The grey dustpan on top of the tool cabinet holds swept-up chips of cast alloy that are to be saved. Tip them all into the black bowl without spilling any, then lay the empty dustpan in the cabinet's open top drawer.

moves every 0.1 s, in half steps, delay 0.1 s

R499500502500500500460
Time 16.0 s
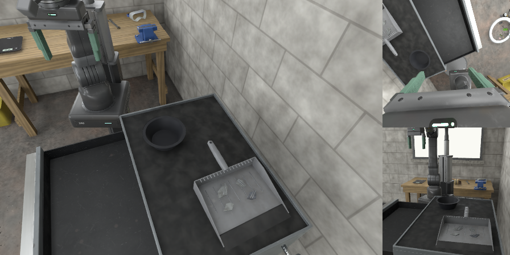C548 R431581384500600500400500496110e400548467

R510508499500498500460
R528522497498496499460
R553538497496494499500
R573552496494492498460
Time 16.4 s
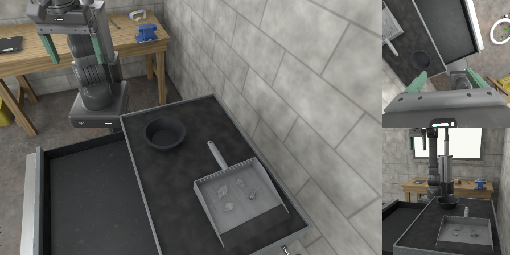C548 R435584384500600499400500494087e400548466

R584560493492490497500
R588564491492490497500
R589564492492490497500
R591562494494490498500
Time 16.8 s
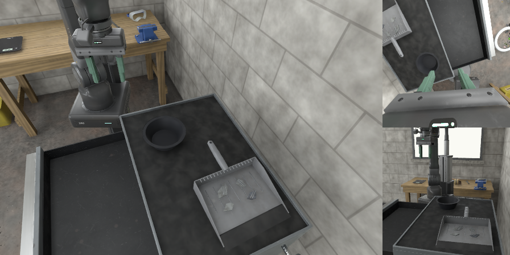C548 R454597382501600494401500487058e404549464

R591560494494490498500
R591562494493490496500
R589562492493490496500
R588560494492490497500
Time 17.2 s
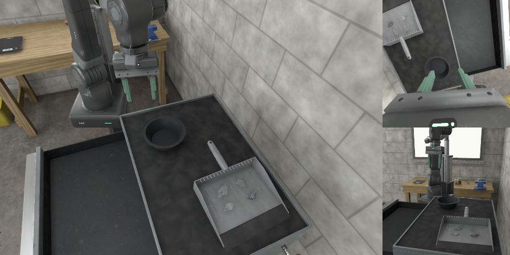C548 R474611380503599490402501480058e413551459

R591560494492490497500
R591560494493490496500
R589560492495490497500
R588560494494490498500
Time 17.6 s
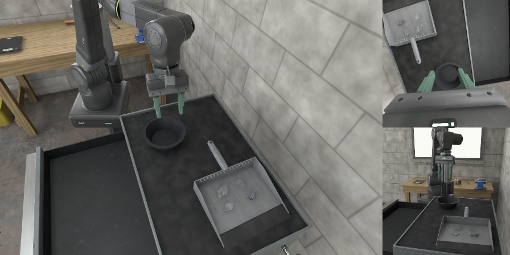C548 R494624378505599485404501472058e425555454

R588562494492490497500
R587562493492490497500
R587562493492490497500
R587564493493490496500
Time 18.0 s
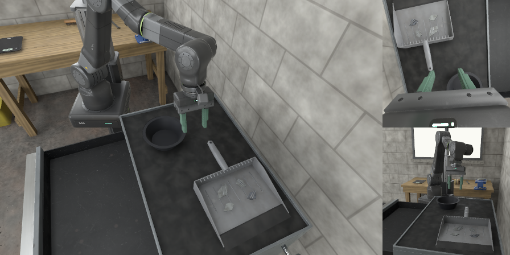C548 R513638377507598481406500465058e439562449

R578564492493490496500
R566562491494492498500
R547552491496494499500
R526538493497496498500
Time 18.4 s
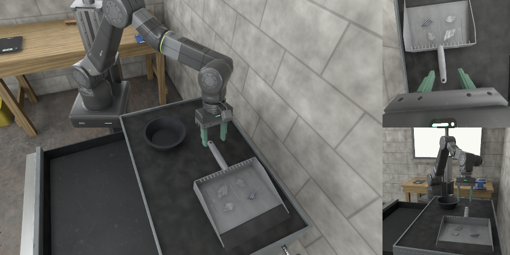C548 R529652375510597477409499459058e452571445

R509520497
R500508500
hold
hold
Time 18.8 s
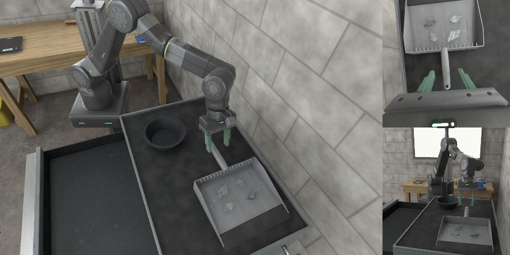C548 R532656374511597476409500458058e456574443

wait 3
R496496502
R496494502
R496496502
hold
hold
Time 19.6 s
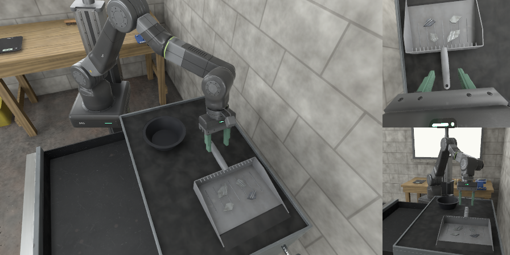C548 R531656374511597476409500458058e456574444

R501508498
R504522493
R508544484
R511558481
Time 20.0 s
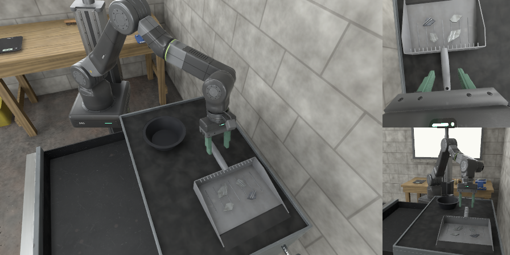C548 R532659373511597476409500458058e457575443

R509560482
R506550487
R501534491
R501522496
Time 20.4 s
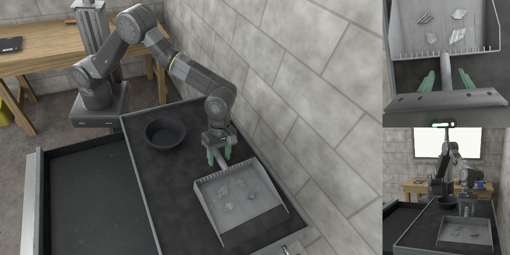C548 R535671369511597477409500458058e462581439

R498508499
hold
hold
R499498502500500500460
R499498502500500500460
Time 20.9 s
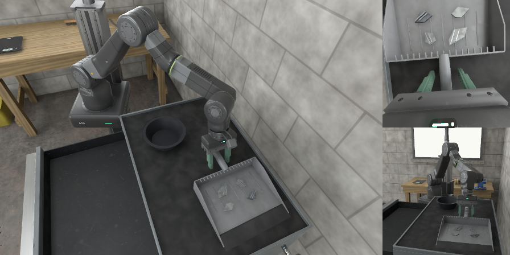C548 R535673368511597476409500458058e463583438

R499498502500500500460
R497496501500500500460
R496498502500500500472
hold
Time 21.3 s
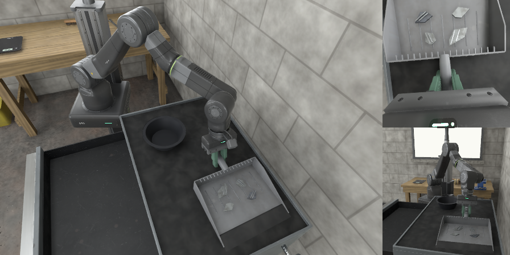C548 R535673368511597477409500458022e463583438

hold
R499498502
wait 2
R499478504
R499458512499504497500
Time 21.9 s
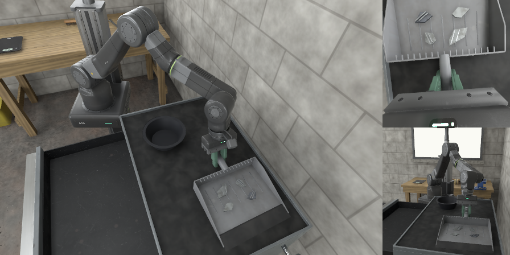C548 R535673368511597477409500458022e463583438

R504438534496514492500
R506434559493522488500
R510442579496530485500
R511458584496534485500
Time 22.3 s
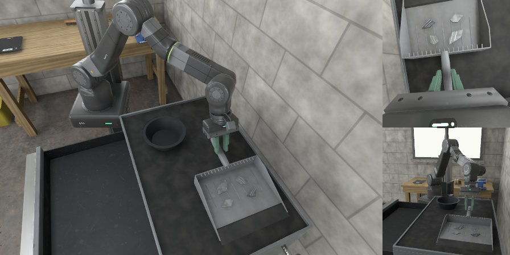C548 R536661377513595473405505469023e459576444

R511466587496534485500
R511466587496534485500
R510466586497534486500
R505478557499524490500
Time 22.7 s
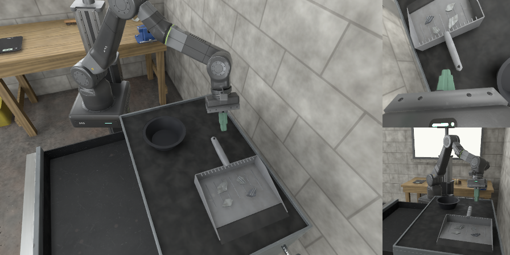C548 R539654396516593466401515494000e454569456

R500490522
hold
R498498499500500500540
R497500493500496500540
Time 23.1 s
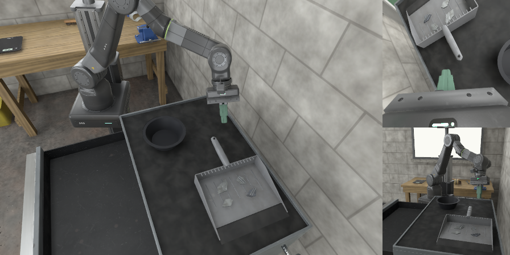C548 R540652400516592464402518501000e452567460

R496502485502492504540
R492504466503484509540
R488506449504476512540
R486508438506472513539
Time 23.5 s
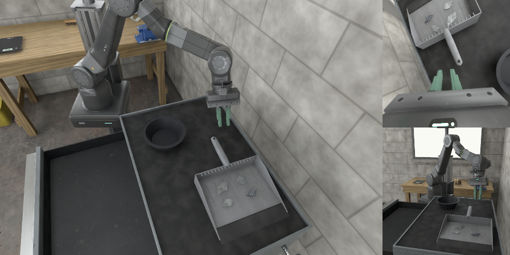C548 R539652395515593467401513493030e453568458

R485504432504470515500
R487506436504472515500
R489508445504476512500
R491510460503482509500
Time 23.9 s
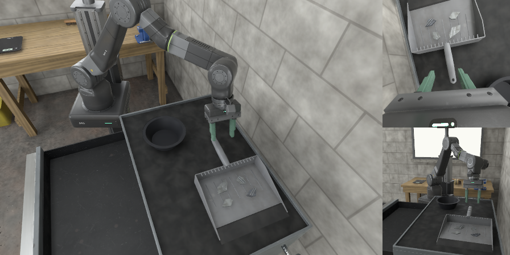C548 R537654383512596473403505475058e456572449

R494510477501488506500
R498508489501494503500
hold
R497500501
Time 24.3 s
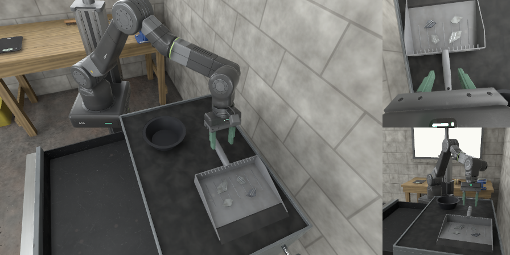C548 R536656377509597476406500465058e459576445

hold
hold
R499504502
R499516497500498500500
R500534493
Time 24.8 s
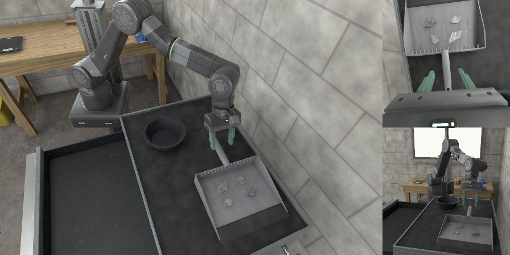C548 R536658377509597476406500465058e459576444

R503550488
R504556486
R503552488
R501538491
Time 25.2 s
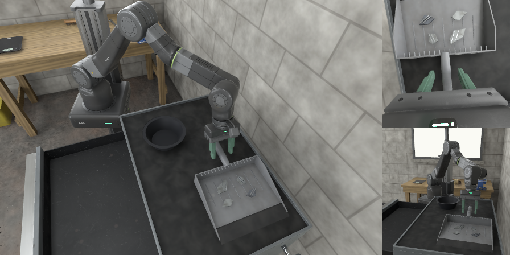C548 R537668374509597476406500465058e462580442

R499524494
R498512496
hold
hold
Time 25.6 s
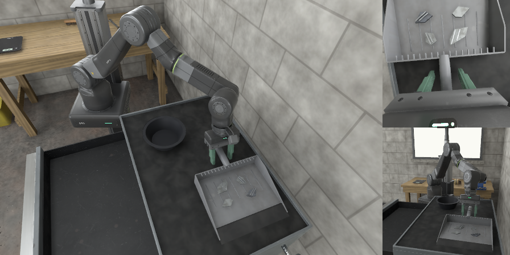C548 R537673372509597476406500465058e464583440

R498498503499500502460
R498498503499500502460
R499498502500500500460
R497496501498500499460
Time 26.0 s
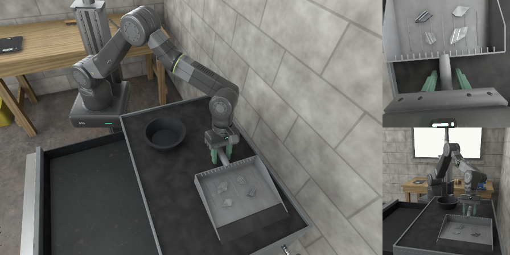C548 R537673373509597476406499465035e464583440

R497498501498500499476
hold
R499498502500500500500
hold
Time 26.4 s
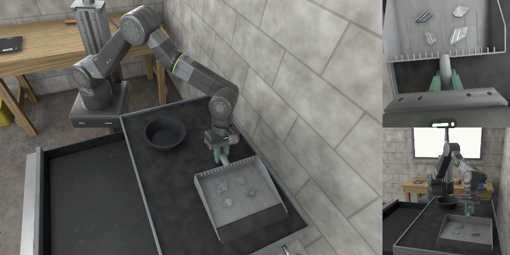C548 R537673372509597476406500465022e464583440

hold
hold
R498480503
R499460509499504497500
R502440530496512492500
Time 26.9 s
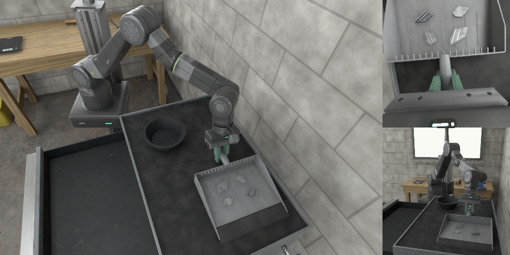C548 R537673373509597476406500465022e464583440

R505432554493520488500
R509440573493526486500
R510456579493530486500
R508464582493532486500
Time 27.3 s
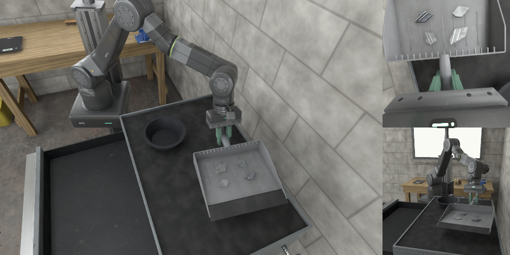C548 R539660385512595471402507481022e459575448

R508464582494532484500
R507462584494530484500
R508464585493530486500
R508466585493532486500
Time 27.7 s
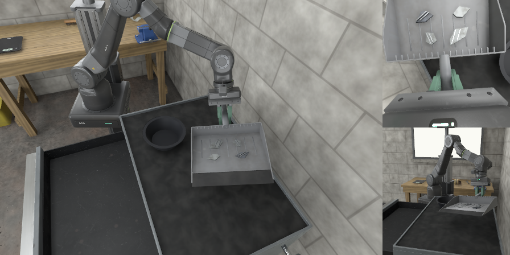C548 R541652402514592464402517505022e454568459

R508470582494532487500
R508476582494532487500
R507486584493532486500
R507496584492532487500
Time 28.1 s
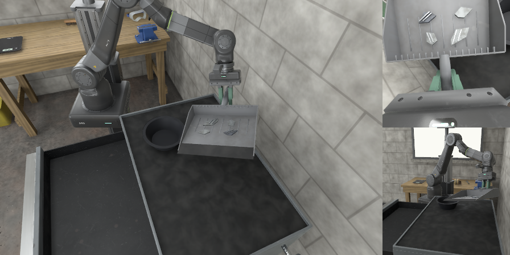C548 R543647420514589457408528528022e452565469

R505502583493532488500
R507508577493530488500
R504508565492526490500
R501506549494518494500
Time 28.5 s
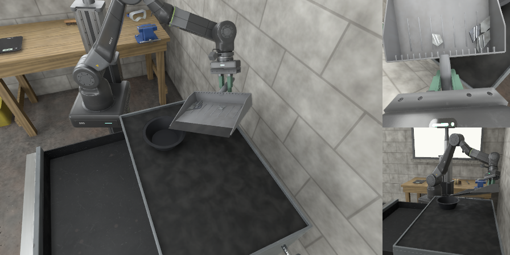C548 R544648436511587451419536545022e453565478

R500504532496512495500
R500500514
hold
hold
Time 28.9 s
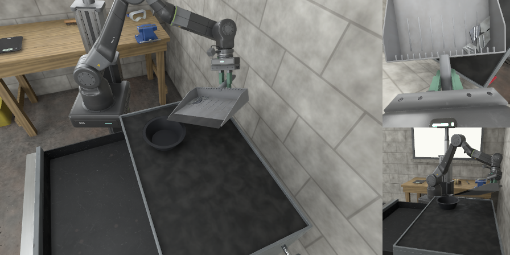C548 R545649444510585448425541553022e454566482

hold
R497498498498500503500
R497496498499500502500
R499484494504502498500
R498468489510502492500
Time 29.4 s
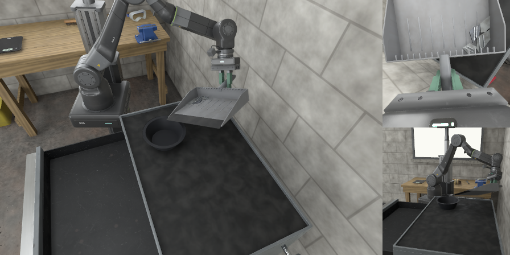C548 R545649443510585449425540553022e454566482

R497448479517504485500
R495434468522504481500
R491428463524504478500
R486428459526506476500
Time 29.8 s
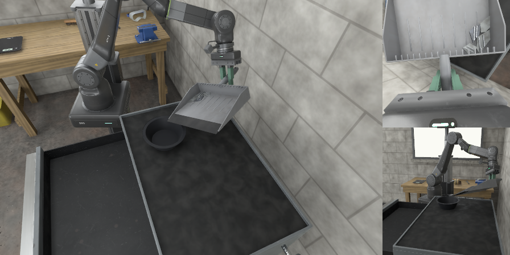C548 R545638439519590462432541561022e448562478

R480430458524506475500
R474432456522506474500
R470434456521506473500
R463436454519506472500
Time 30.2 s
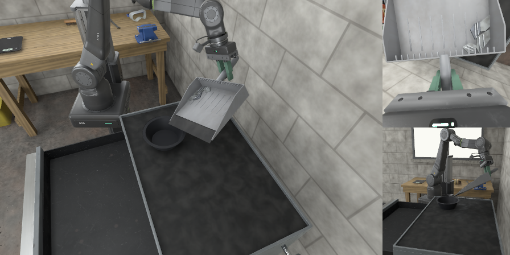C548 R541624430537590478443540572022e435556472

R457440452517506471500
R452444449517506471500
R446448447516506470500
R443450445514506468500
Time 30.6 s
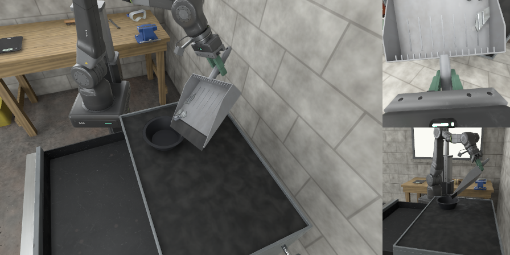C548 R532612419556582489456541580022e420551469

R437454446514506468500
R432458447512506467500
R426464448511506466500
R421468452511506466500
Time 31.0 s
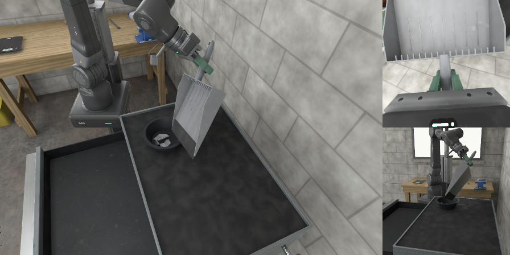C548 R519602408575566495470541586022e406548470

R418472457509506465500
R416476460506506466500
R411484467506506466500
R412490473505506467500
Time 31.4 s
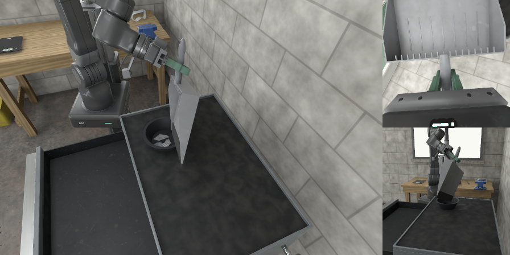C548 R502597398590544495485542590022e396547474

R420494480502506468500
R430498487502504472500
R440504493501502477500
R447506496499502480500
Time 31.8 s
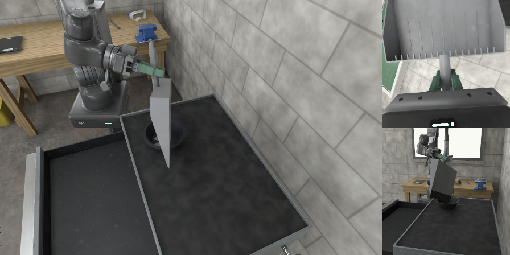C548 R485597394597523492497541591022e392547479

R450508500499504480500
R451508501499504480500
R458506501498502484500
R471504500498500489500
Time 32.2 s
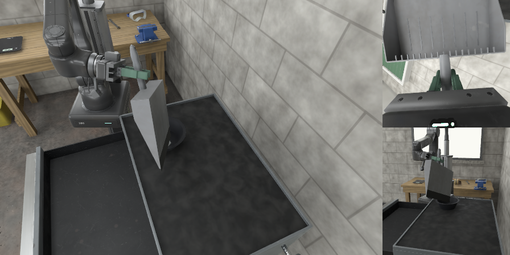C548 R475598394599508490506542591022e392547479

R486502500
R494500501499500497500
hold
R499500502499500497500
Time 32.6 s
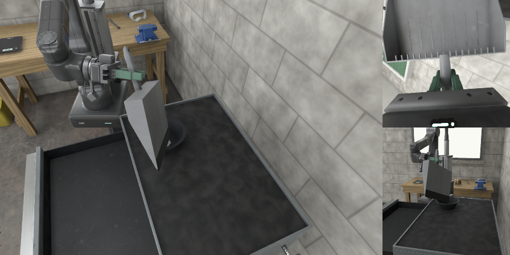C548 R472599394599505490507542591022e393547478

R500500500
hold
hold
R499498502499500497500
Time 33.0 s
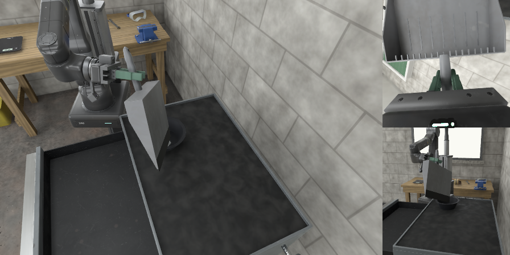C548 R472599394599504490508542591022e393547478

R496490499500498500500
R492474494503494507500
R486460488503488514500
R481456482503482521500
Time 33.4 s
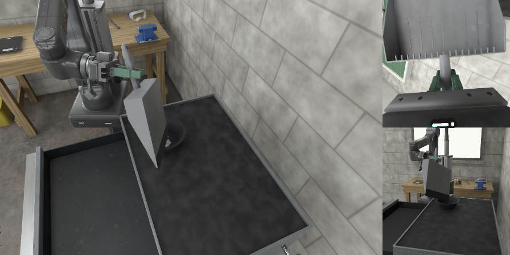C548 R471596393599508493503540592022e393547479

R476458479502480526500
R474464478502478526500
R476480479499476526500
R476502479498476525500
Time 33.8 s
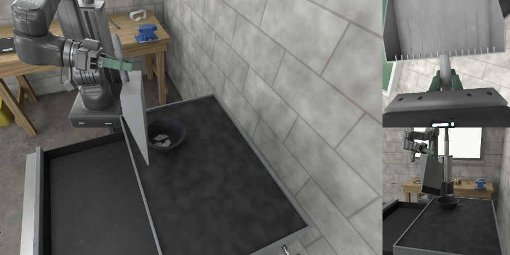C548 R465588389596528510481535592022e394547475

R474522478497476527500
R473538479495476526500
R473548479492476526500
R473552479492476526500
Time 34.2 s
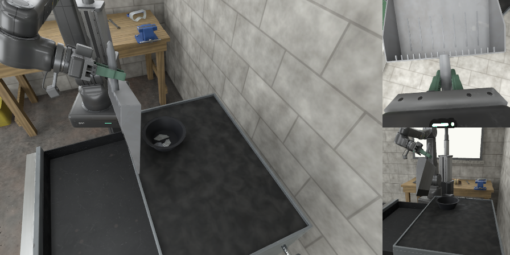C548 R460594384585547525458531585022e396548463

R473552479489476527500
R473552479488476525500
R471550478488476525500
R471550478486476524500
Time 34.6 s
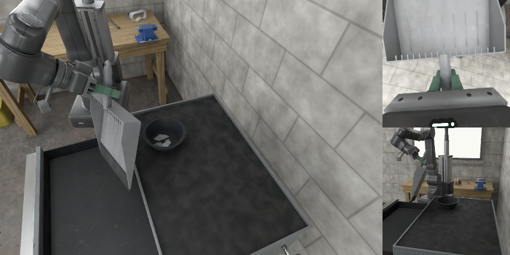C548 R454606379568564535438527574022e400550452

R471550478484474523500
R471548478484474520500
R472548477482476519500
R471548476481476521500
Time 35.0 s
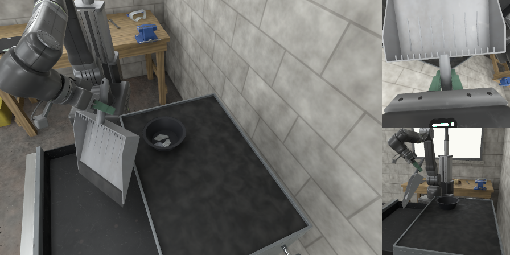C548 R448617374549578538421522557022e403553443

R470548477479474520500
R472546477478474519500
R472546477477474516500
R472546474477474516500
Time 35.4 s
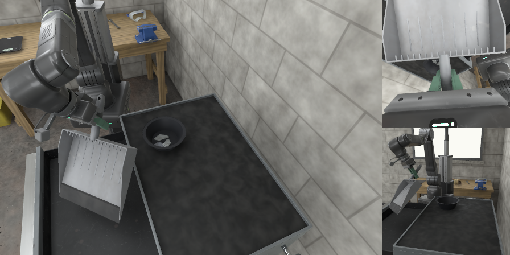C548 R442626369533588534410517541022e407555439

R472548474476474515500
R475548473475474512500
R473546475476474510500
R475548473474476509500
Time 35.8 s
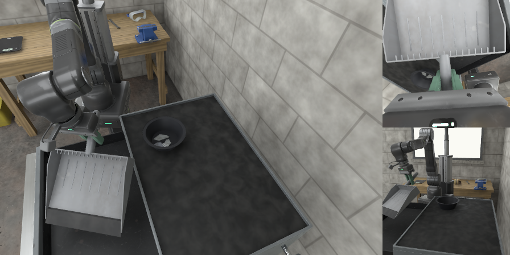C548 R436638362516596521402512517022e409556438

R476548472473476508500
R477546473473474508500
R477544473474474507500
R477546473473474504500
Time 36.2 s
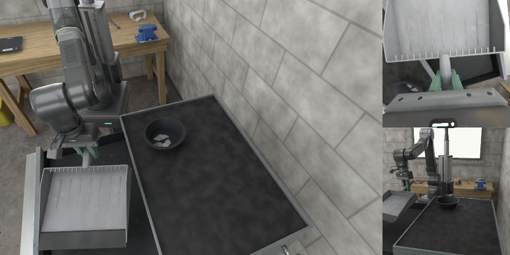C548 R431649356507600505400507496022e410556437

R477546473472474503500
R479548474473474501500
R482558476474476499500
R483578479477478499500
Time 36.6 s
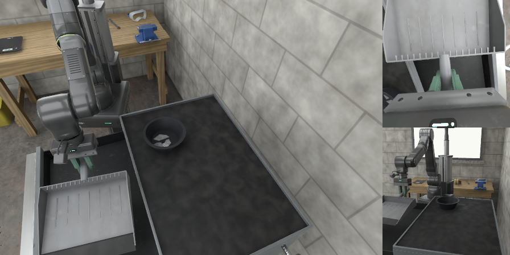C548 R427660349507599488403503475022e409556437

R487594484483484501500
R491604489488490499500
R494602494491494499500
R497596498494496498500
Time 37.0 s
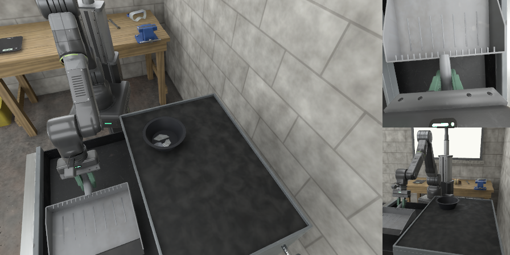C548 R425678346508597478407500464022e411561428

R497580501496496499500
R497560501
R499540502
R499526502
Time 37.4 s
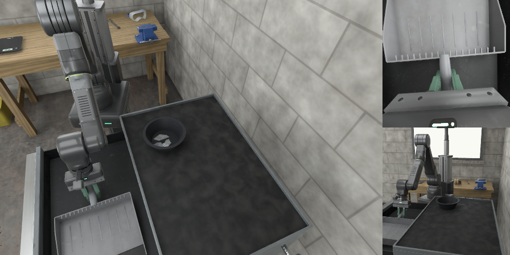C548 R424697345509597476408499462022e415568418

R499514502
R499504502
R499498502498500499500
R499498502
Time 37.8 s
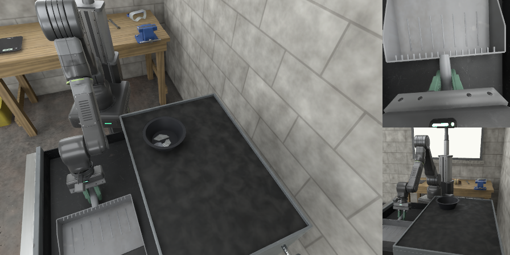C548 R424700345510597476408500462022e416570415

hold
R499498502500500500540
R499498502500500500540
R499500502498500499540
R499498502500500500540
R499498502500500500540
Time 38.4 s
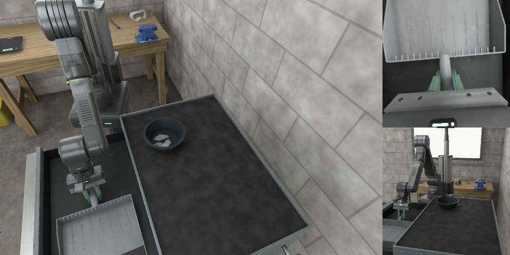C548 R424700345510597476408500462034e416570415

R499498502500500500540
R499500502500500500538
hold
hold
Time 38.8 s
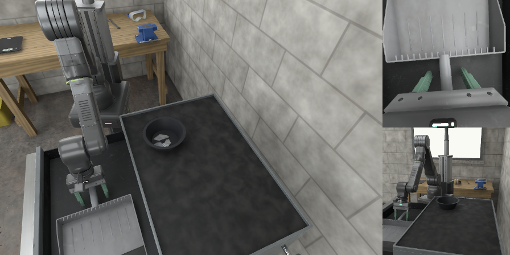C548 R424700345510597476408500462083e416570415

hold
R499488504
R496472509
R494448516
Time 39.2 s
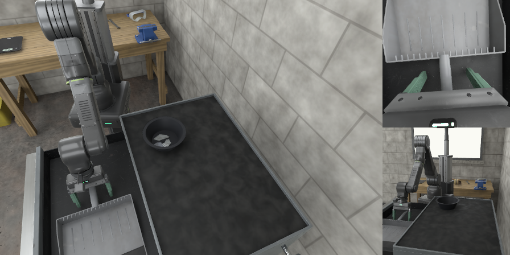C548 R424700345510597476408500462100e416569416

R494424523
R496408528
R497400529
R499400531
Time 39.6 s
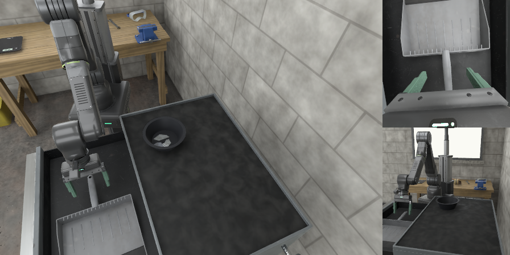C548 R423685350510597476408500462100e412561427

R502400533
R504402534
R505402535
R507406536
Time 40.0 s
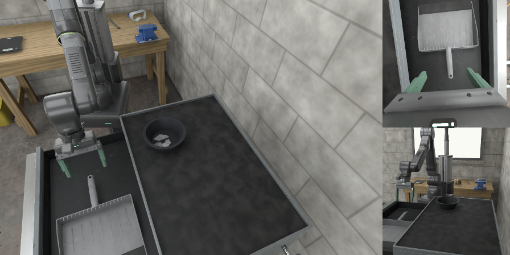C548 R424664356510597476408500462100e406553445

R508414534
R507432526
R505452518
R502472511
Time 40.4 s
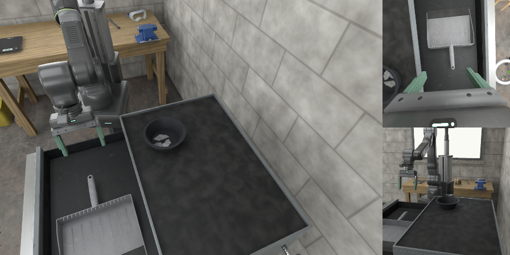C548 R425646363510597476408500462100e402549458

hold
hold
R500500500
hold
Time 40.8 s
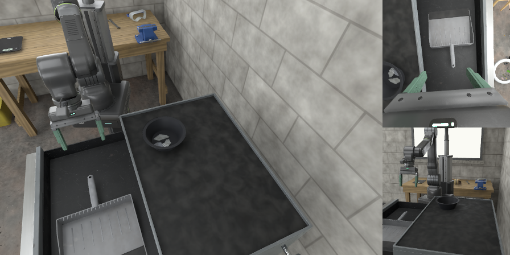C548 R426642364510597476408500462100e401549461

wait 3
R502500501
hold
R499500502
hold
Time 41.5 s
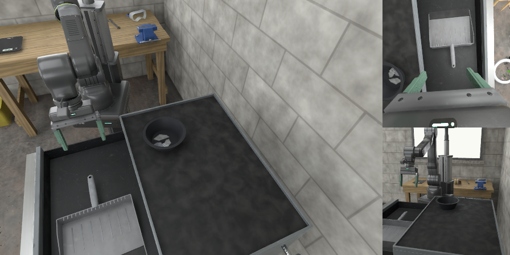C548 R426643364510597476408500462100e401549461

hold
hold
hold
hold
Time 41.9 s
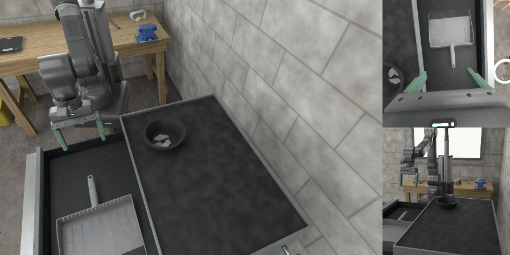C548 R426643364510597476408500462100e401549461

hold
hold
hold
hold
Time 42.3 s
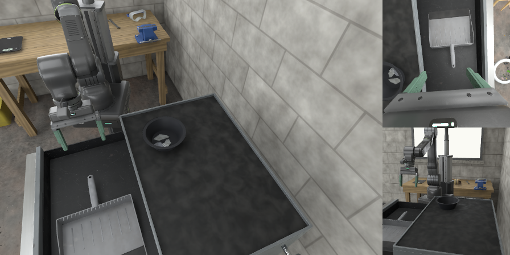C548 R426643364510597476408500462100e401549461

done
